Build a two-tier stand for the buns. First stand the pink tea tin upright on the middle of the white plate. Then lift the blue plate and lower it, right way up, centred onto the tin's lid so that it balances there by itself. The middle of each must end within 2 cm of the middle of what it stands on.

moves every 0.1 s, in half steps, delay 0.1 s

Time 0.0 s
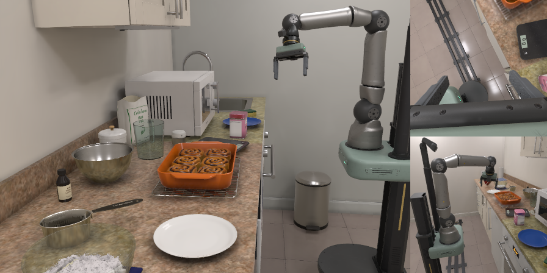C515 R586544637492590457415516550110e682493668

hold
B500502497
B500507491
B500515482
B500523472
B499531463
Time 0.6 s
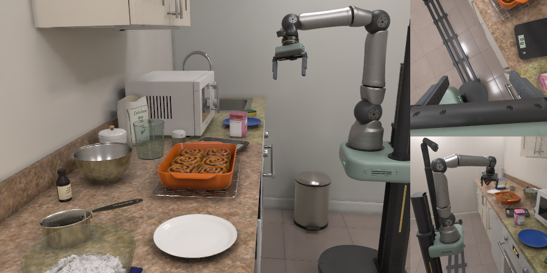C515 R584544637489590458417516554110e681493662

B497538455
B496544448
B494550442
B491555437
B487559432
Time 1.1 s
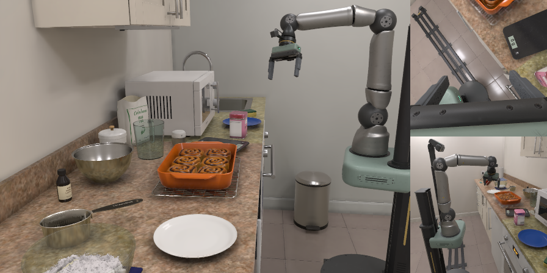C515 R577544634481590461430516570110e677493638

B483561429
B479563426
B475563424
B471562424
B468559426
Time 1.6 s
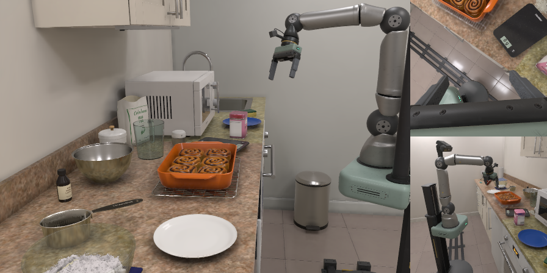C515 R576545628471590468453516587110e673493604

B466555428
B465549431
B465544435
B467538441
B469532447
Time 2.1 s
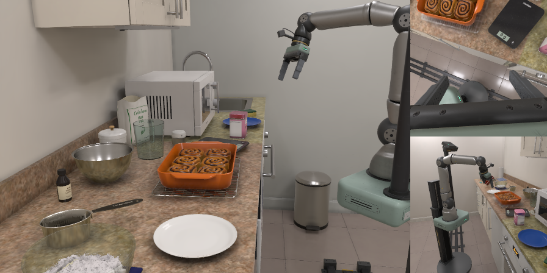C515 R582544621463590477478516596110e669493573

B472526454
B476521462
B481515471
B487510479
B493506488
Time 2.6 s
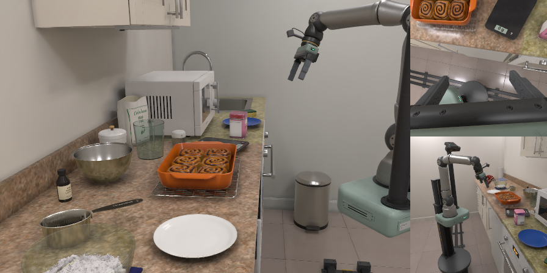C515 R588544617460590482491516598110e668493557

hold
hold
hold
hold
hold
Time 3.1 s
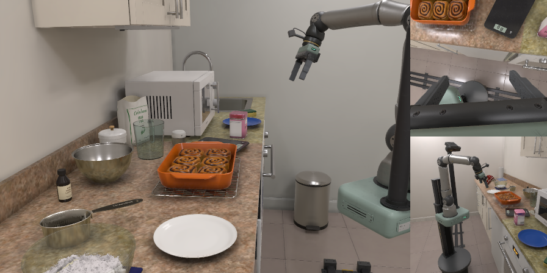C515 R588544617460590482491516598110e668493556

hold
R493508513501502502500
R484516528501506502500
R473522541504508502500
R468526550504510502500
R461532561505512504500
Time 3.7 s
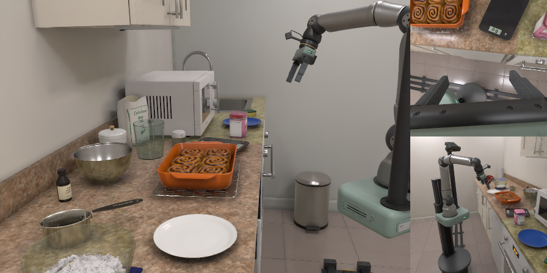C515 R583548624458590486496514599110e663493562

R454538571506512505500
R453542574506514505500
R453542577506514505500
R453540577508514504500
R451540578508516504500
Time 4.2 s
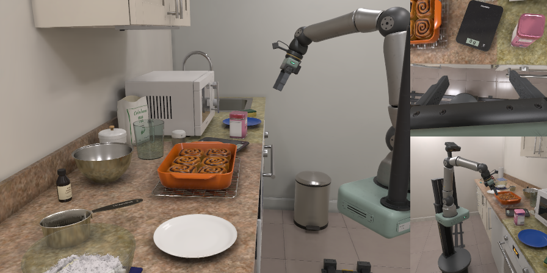C515 R571559644454589496508509599110e651496576

R452542575506514505500
R452542575506514505500
R452540575506516505500
R453538574506514505500
R457536569506512505500
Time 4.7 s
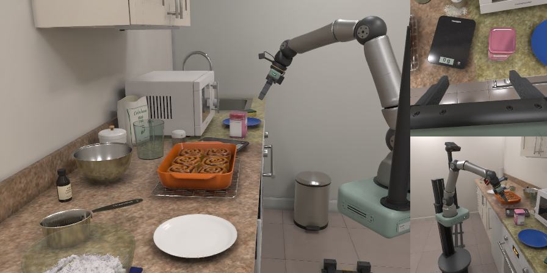C515 R558571665451587508522504598110e639503591

R462532559505512504500
R470524546505510504500
R478518537505506504500
R487510520504504502500
hold
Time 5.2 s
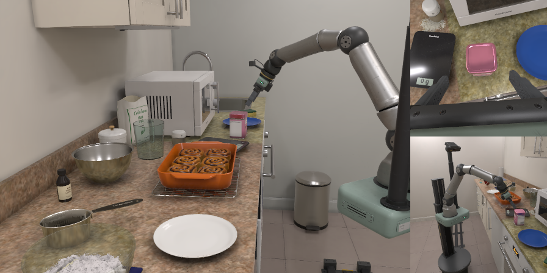C515 R549578679449585515530500595110e632510598

R499498498500500500500
hold
hold
R490512503
R476526508
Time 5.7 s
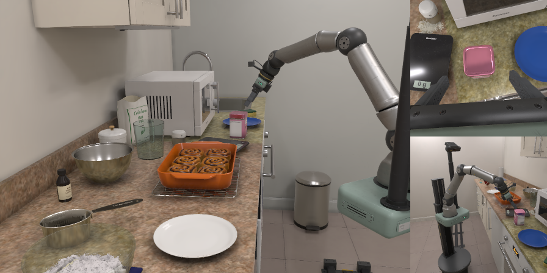C515 R549578679449585516530500595110e631510599

R463540514
R457548516500502500500
R458552515
R463552514
R470546510
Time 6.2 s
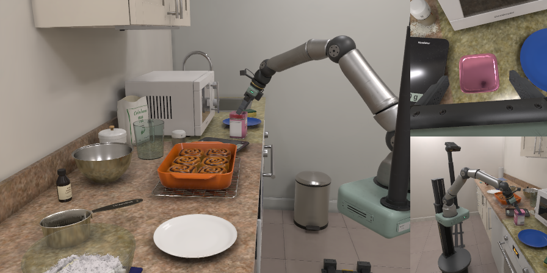C515 R538591682450585516531500595110e622519605

R475542507
R481532505
R486524505
R492512503
hold
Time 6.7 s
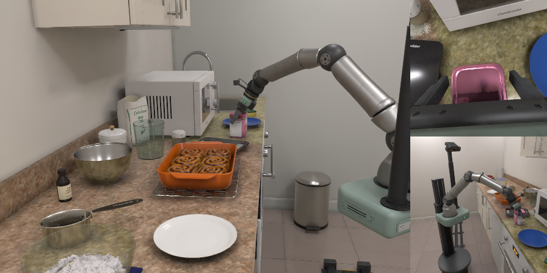C515 R533600684450585516531500595110e618524608

hold
hold
R500500500500500500466
hold
hold
hold
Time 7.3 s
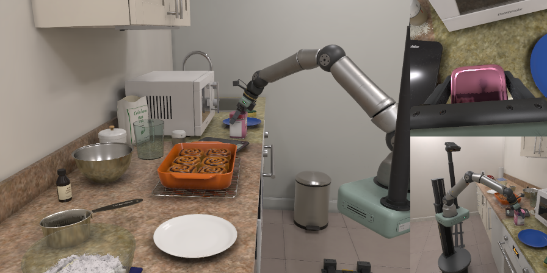C515 R532600684450585516531500595081e618524608

hold
R500500500500500500492
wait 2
R500492500
R500480500
R500462497
R500448493
R497442487
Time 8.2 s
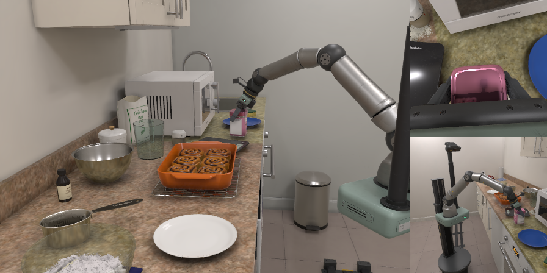C515 R532593684450585516531500595081e619522607

R498448481
R498464484
R500482493
hold
hold
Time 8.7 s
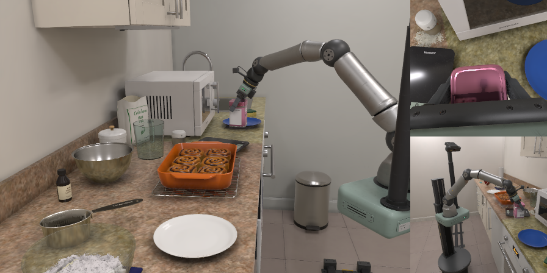C515 R532585681450585516531500595081e620519603

R497490482500498500500
R493482465500494500500
R491472446500492500500
R490468435500490500500
R486462420500488500500
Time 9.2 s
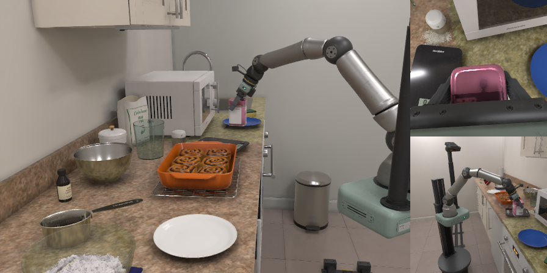C515 R530581672449585514526500596081e622514597

R482462408500486500500
R483464402500486500500
R483466399499484498500
R482472398499484498500
R481478396500484500500
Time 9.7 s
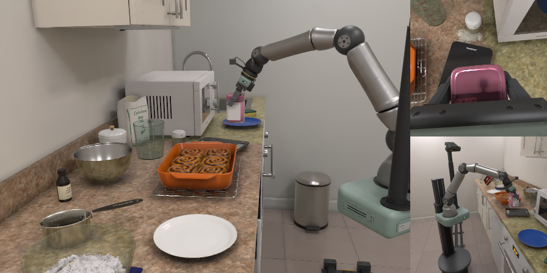C515 R525571645448585507513500599081e627506585

R483482397500484500500
R483486397500484500500
R482492395500484500500
R482496395500484500500
R482498395499482498500
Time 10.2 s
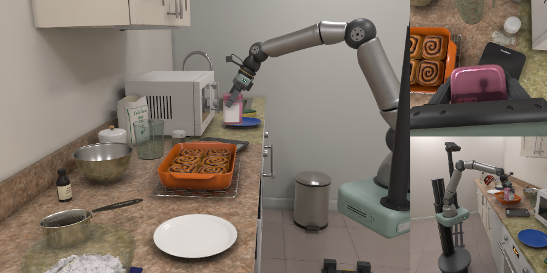C515 R520568616447585499497500600081e631502574

R482498395499482498500
R481498396500484500500
R482498395500484500500
R482498395500484500500
R482498395498482501500
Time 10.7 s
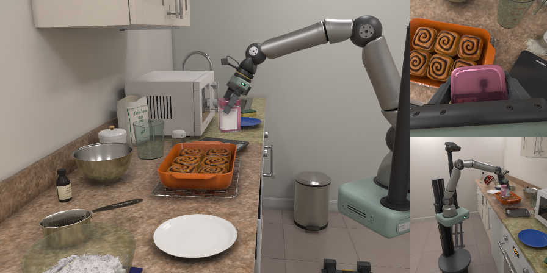C515 R515568587448585490481500598081e631500568

R482498395498482501500
R483500397500484500500
R484500394500484500500
R482498395500484500500
R482498395500484500500
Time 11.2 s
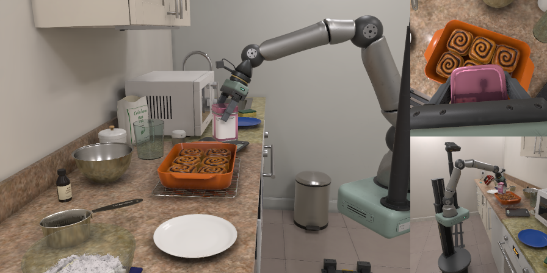C515 R510568557450585482465500594081e627501562

R483500397500484500500
R483498397500484500500
R482498395500482500500
R484500394500482500500
R483500397500484500500
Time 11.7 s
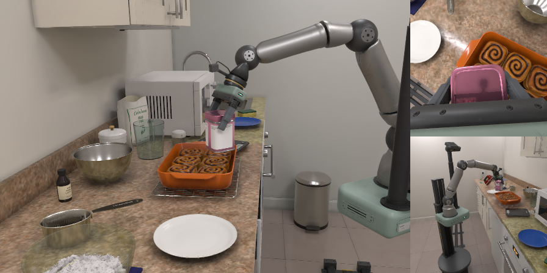C515 R505568528454585474451500587081e620505555

R483500397498484501500
R483504397498484501500
R483510397500484500500
R483514397500484500500
R485520398500484500500
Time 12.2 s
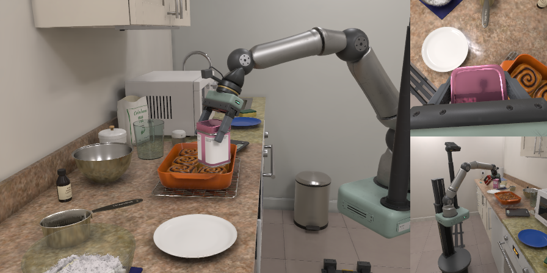C515 R500570498459585467438500578081e609513545

R486524400498484501500
R484532401498486501500
R485536405500486500500
R486534413500486500500
R489532423498488501500
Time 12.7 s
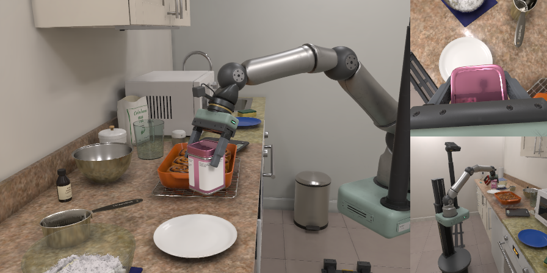C515 R496578471464585462427500568081e597528532

R491528439500490500500
R493520455500494500500
R497510477
hold
hold
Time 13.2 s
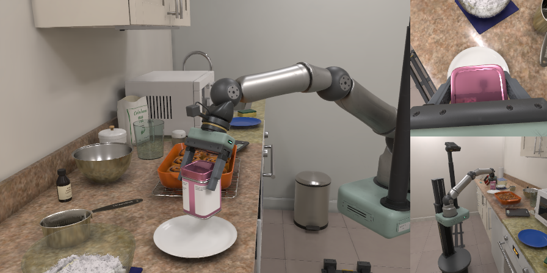C515 R494584458466585459423500564081e593536526

R500498500500498500500
hold
hold
R491510489
R484522477
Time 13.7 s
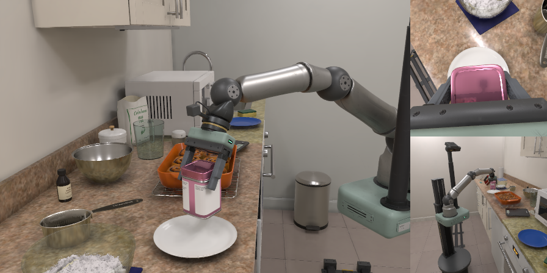C515 R494584458467585459422500563081e592538525

R481530469500502500500
R482528471
R487530477
R492532483
R495526494
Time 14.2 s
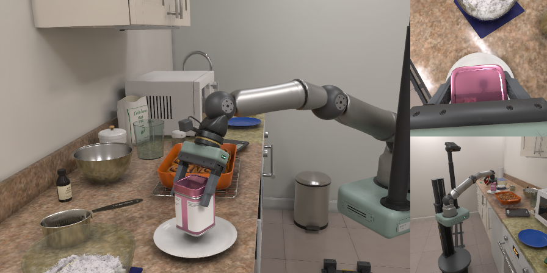C515 R489593451466585459423500564081e588551518

R499526498
R500520500
R500512500
R501508502
R501502502
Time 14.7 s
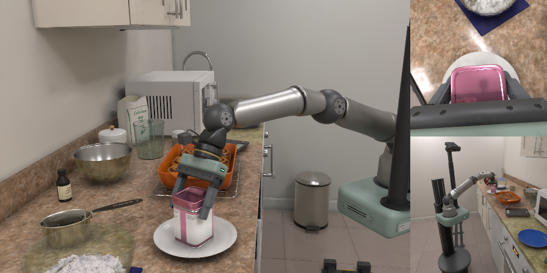C515 R489598450466585459423500564081e587551519

hold
hold
R500500500
hold
hold
hold
R500498500
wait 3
R500500500500500500529
hold
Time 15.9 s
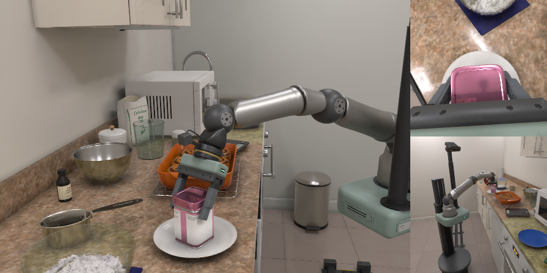C515 R489598450466585459423500564107e587551519

hold
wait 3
R501498502
R505490506
R510478513
R515466519
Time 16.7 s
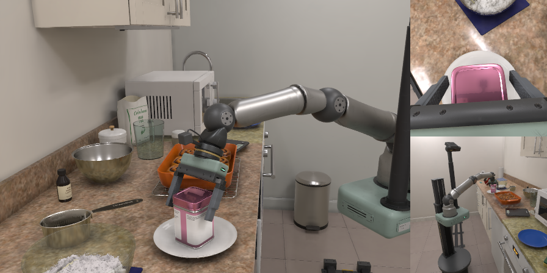C515 R490597451466585459423500564110e589547520

R520456523
R526450530
R532446538
R537446545
R537450545
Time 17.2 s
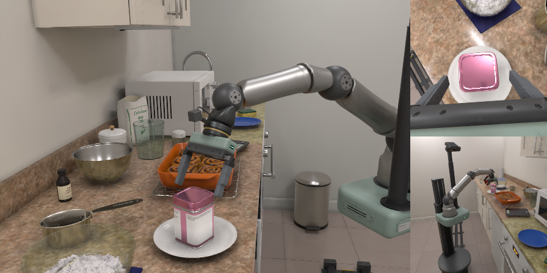C515 R497584460466585459423500564110e597529529

R529460538
R524470527
R513484513502500499500
R504496505
hold
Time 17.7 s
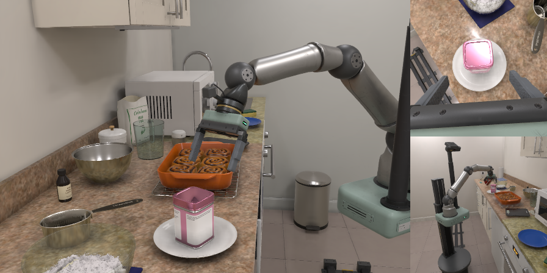C515 R503575467466585459423500564110e603521534

hold
R503500518503502500460
R509502538506502501460
R514500557508504504460
R517504571511506504460
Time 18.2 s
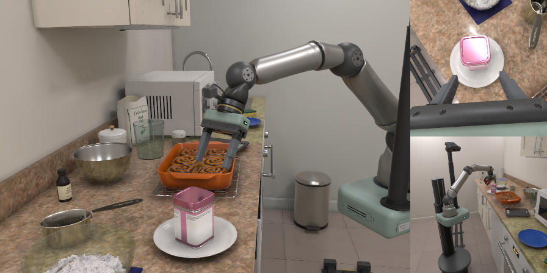C515 R504576473465586462424498565070e606517537

R522504587512506503460
R523504599515506503487
R524504603515508503500
R525504602515508503500
R526504606515508503500
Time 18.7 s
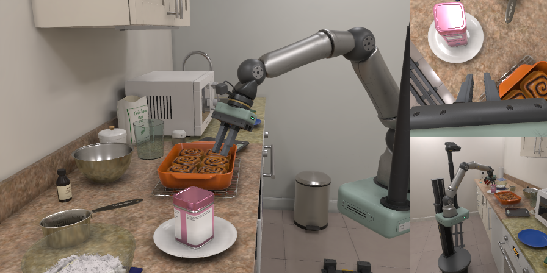C515 R511577499460588476429486569019e619506545

R525504604515508503500
R525504604516508505500
R527504603518508504500
R527502603517508502500
R525504604515508503500
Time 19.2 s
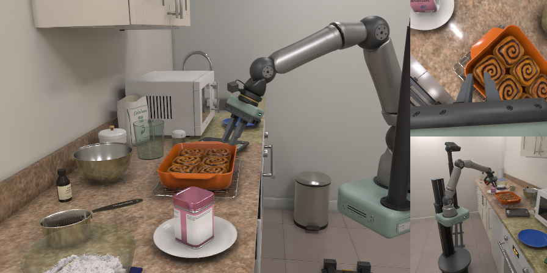C515 R518578528455589493435472571019e630500551

R525504604515508503500
R525502604515508503500
R524502603516508505500
R527504603516508505500
R527504603515508503500
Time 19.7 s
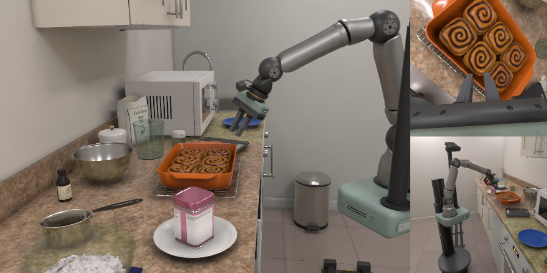C515 R525579557451587509442459570019e640497555

R525502604515508503500
R525502604515508503500
R527502603515508503500
R527502603516508505500
R527502603516508505500
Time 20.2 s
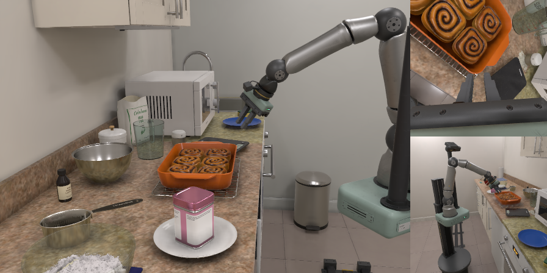C515 R532579586449582525448447567019e645495558

R527502603515508503500
R527502603515508503500
R528506605515508503500
R527508603515508503500
R527508603515508503500
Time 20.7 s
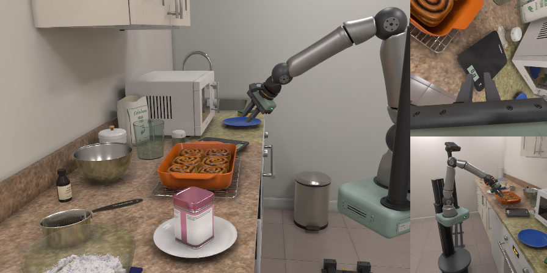C515 R540581616449575541455436562019e645495562

R527510603514508505500
R525514602514506505500
R525516602514506505500
R526516599512506503500
R527518600512506503500
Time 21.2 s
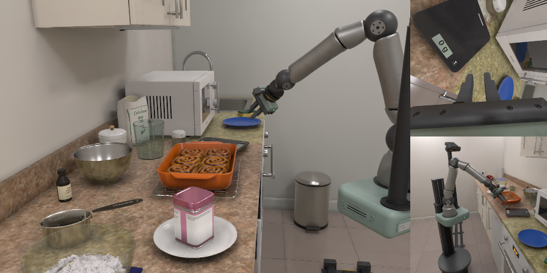C515 R547584644449567553462426556019e637498566

R527520600512506503500
R526524599511506504500
R527526600511506504500
R526526599510506503500
R526530596510506503500
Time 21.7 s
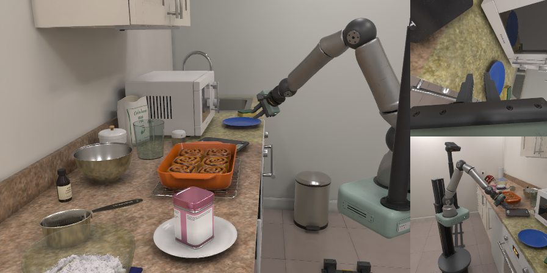C515 R555591672450559563467420550019e623505574

R526532596510504503500
R525534594510504503500
R525536592510504503500
R522534584507504502500e462548552
R520530575506504501500
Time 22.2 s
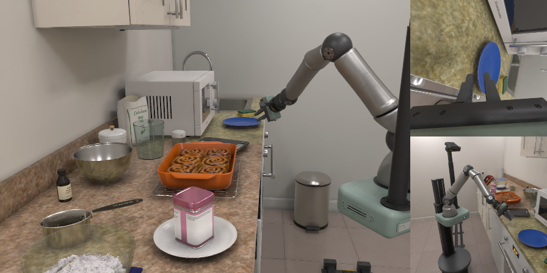C515 R562601698452553570471415544019e611518589

R518524559506502501500
R511518544504502502500
R506510524
hold
R502498499
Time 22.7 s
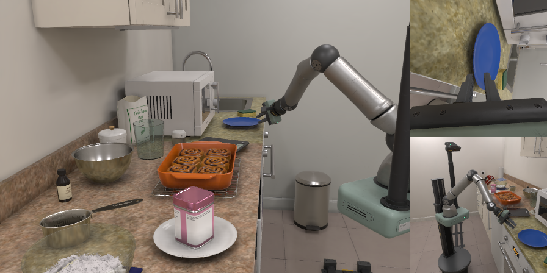C515 R565606711452550572473413542019e608524596

hold
hold
hold
R495510506
R489522516
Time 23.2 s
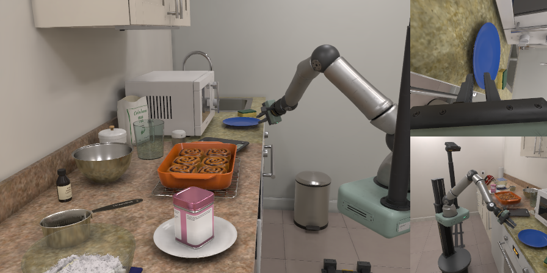C515 R565606711452550572473413542019e608524597

R487532523501500502500
R487534525e473540518
R484528525
R483518523
R487508523
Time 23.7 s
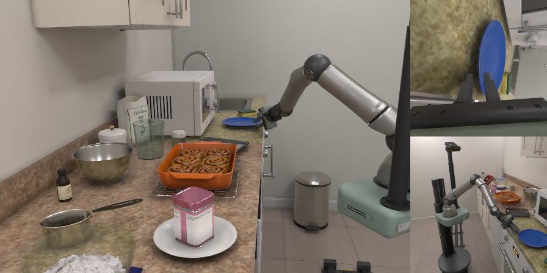C515 R561614718452549573473413541019e603533602

R486504521
R488502517
R493500513
hold
hold
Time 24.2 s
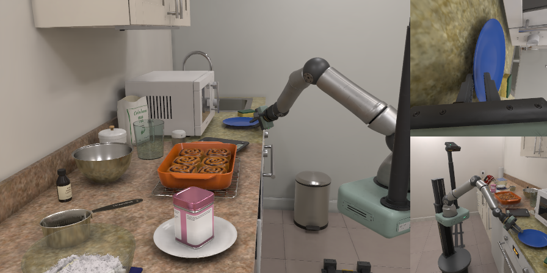C515 R558614722452549573473413541019e604535606

hold
R500500500502500499481
hold
hold
hold
hold
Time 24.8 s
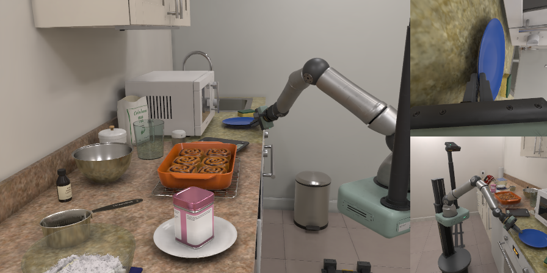C515 R558614722452549573473413541003e603536606

hold
R500494500
R500486500
R499476498
R500464497
R505456494505500504500
R510452487508500507500
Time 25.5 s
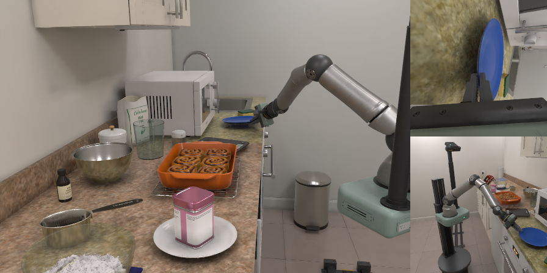C515 R558609721453550573472413542004e607530604

R511454481509500505500
R514460479508500504500
R511472484505500504500
R505486494504500502500
hold
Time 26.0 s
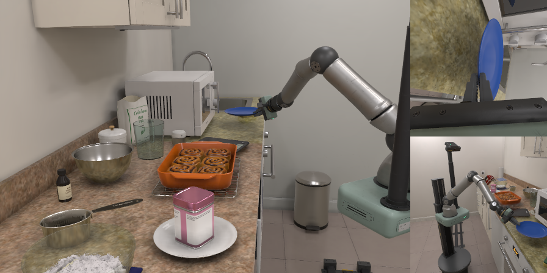C515 R562599717451545575475411537004e608525598

hold
R500496500502500503500
hold
hold
R495488484503496500500
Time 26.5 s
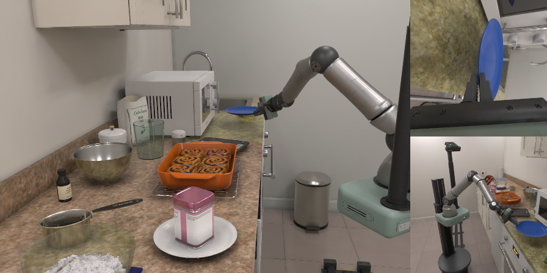C515 R562599717451544575475410537004e608525598

R492476466503494500500
R488464449502492503500
R487458437502488503500e524460456
R483448422503486500500e533452447
R481444413503486500500e542448443
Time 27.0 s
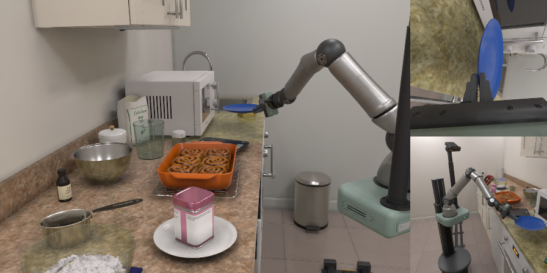C515 R558590701444544570472410534004e615514588

R479444407501484502500e547450443
R478448406501482502500e551454445
R478452403502482503500e554458449
R477458399502482503500e555462453
R476466397501482502500e554468456
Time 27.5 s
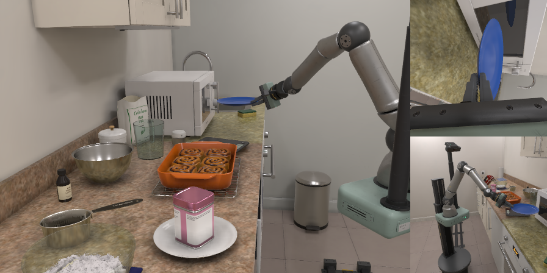C515 R553577677434544561468410529004e630502573

R475472396501482502500e552474460
R475478393501480502500e552478463
R477482391501480502500e550482469
R477490391501480502500e545486473
R477496391502480503500
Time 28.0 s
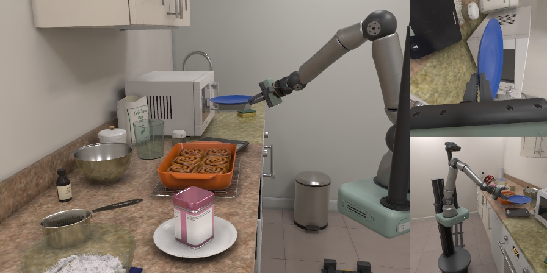C515 R546572647424544548462410523004e644496564

R475500393502480503500
R477500391501480502500
R476500390501480502500
R477500391500480503500
R477500391500480503500
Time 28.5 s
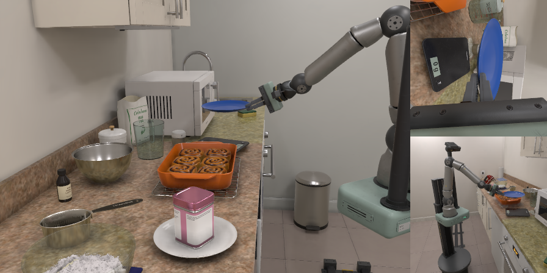C515 R540572617416544533459410515004e653494560

R477498391501480502500
R479500390501480502500
R479500390501480504500
R479500390501480504500
R479502390501480502500
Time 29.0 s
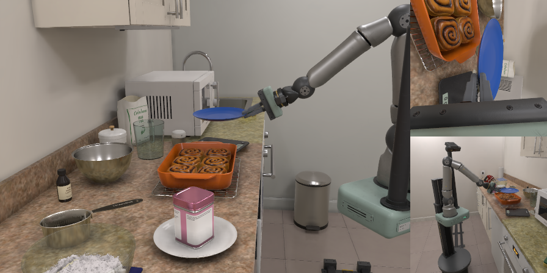C515 R533573586412544517457410507004e656493558

R479502390501480502500
R479500390500480503500
R479500390500480503500
R480498392500480503500
R480500389500480503500
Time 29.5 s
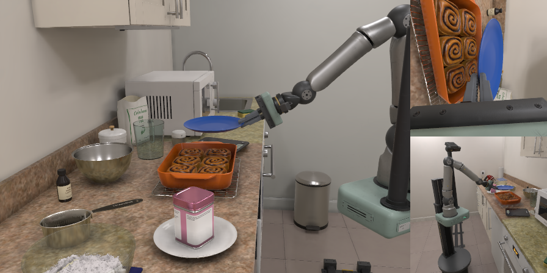C515 R527573555410544499456410498004e652494555

R481500391500480503500
R480498392500480503500e475506471
R480500392500480503500e473508468
R482500388500480503500e470510470
R481500393500480503500e468510472
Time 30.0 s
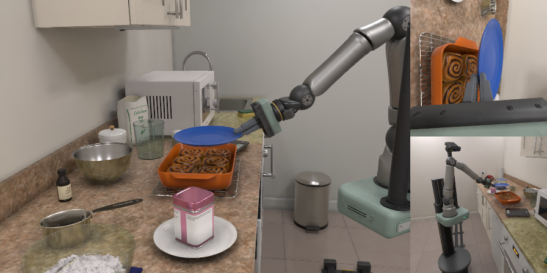C515 R522574524412544482457410489004e645496547

R481498393498480504500e467512470
R481500391498480504500
R481500391500480503500
R482500395500482503500
R484498404498482504500
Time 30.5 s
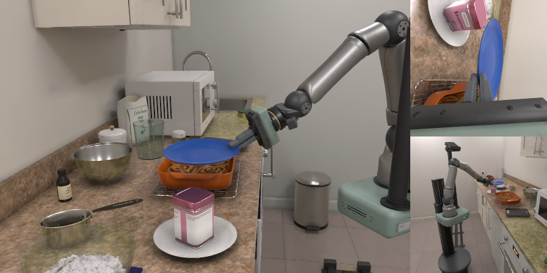C515 R516575493417544465460410481004e635500539

R486498413498484504500
R488498431498488501500
R491498446498490501500
R495496474
hold
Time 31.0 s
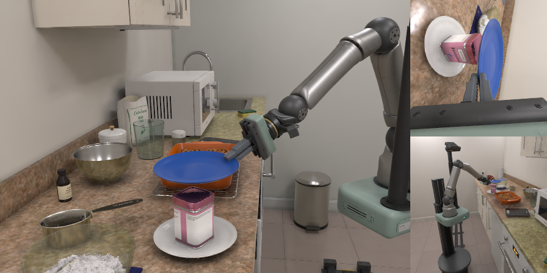C515 R513575473423545455462411477004e628504536

R502496499
R500498500498500504500
hold
R500498503497500502500
hold
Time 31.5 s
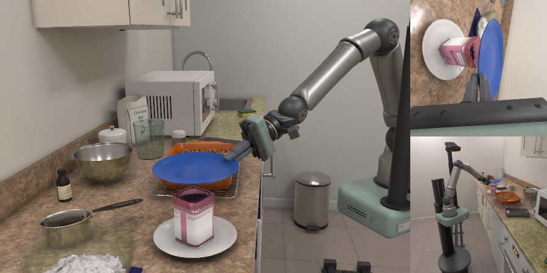C515 R513575473422544455463410477004e628504535

hold
R500504487
R496512478497500502500
R495518474e491514472
R494518476e492514470
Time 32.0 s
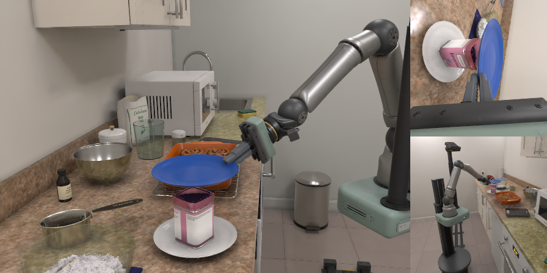C515 R512578470422543455463410478004e626505532

R499518478498498504500e492512476
R497520487
R498520494
R499518496
R502514499
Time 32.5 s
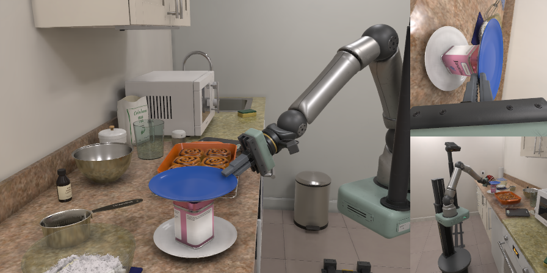C515 R511584466422543454463409478004e624508527

R500508500
R500504500
hold
hold
R500502500499500498540
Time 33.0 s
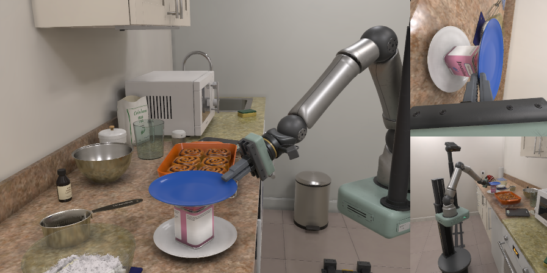C515 R511585466422542454464409479004e623509526

R500500500499500498540
R500502500500500500540
R500500500500500500540
R500500500500500500540
R501500502500500500535
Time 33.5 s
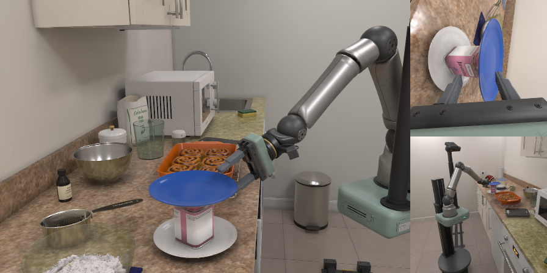C515 R511585465422542454463409479085e623509527

hold
R500500500
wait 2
R501500502
R509496505
R520492513
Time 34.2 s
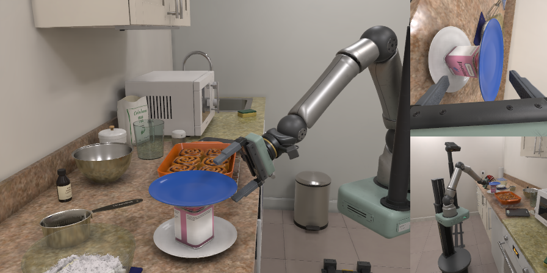C515 R512585466422542454463409479110e624508527

R532488518
R538484524
R546478527
R552472531
R556468533
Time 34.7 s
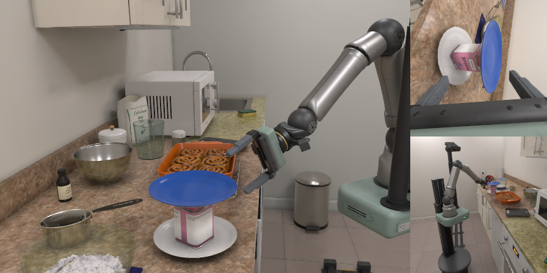C515 R522581472422542454463409479110e634501534

R554466531
R546470527
R534478522
R519488511
R505496504
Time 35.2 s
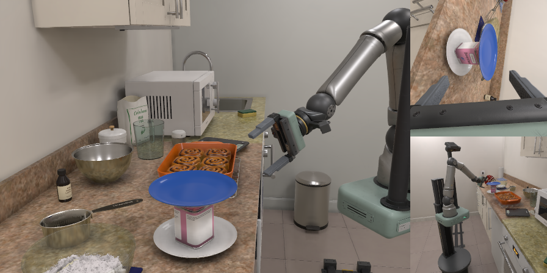C515 R535573479422542454463409479110e646496542

hold
hold
hold
hold
hold
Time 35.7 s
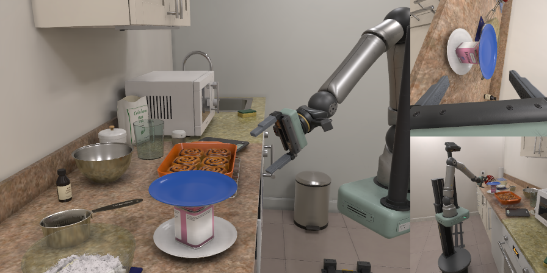C515 R535573480422542454463409479110e646496542

hold
hold
hold
hold
hold
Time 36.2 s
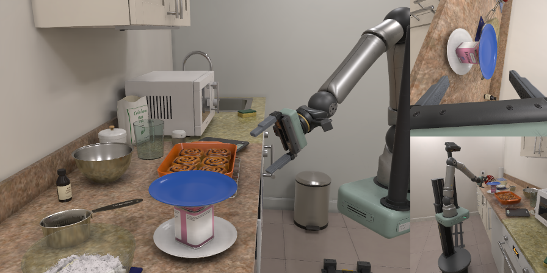C515 R535573480422542454463409479110e646496542

done
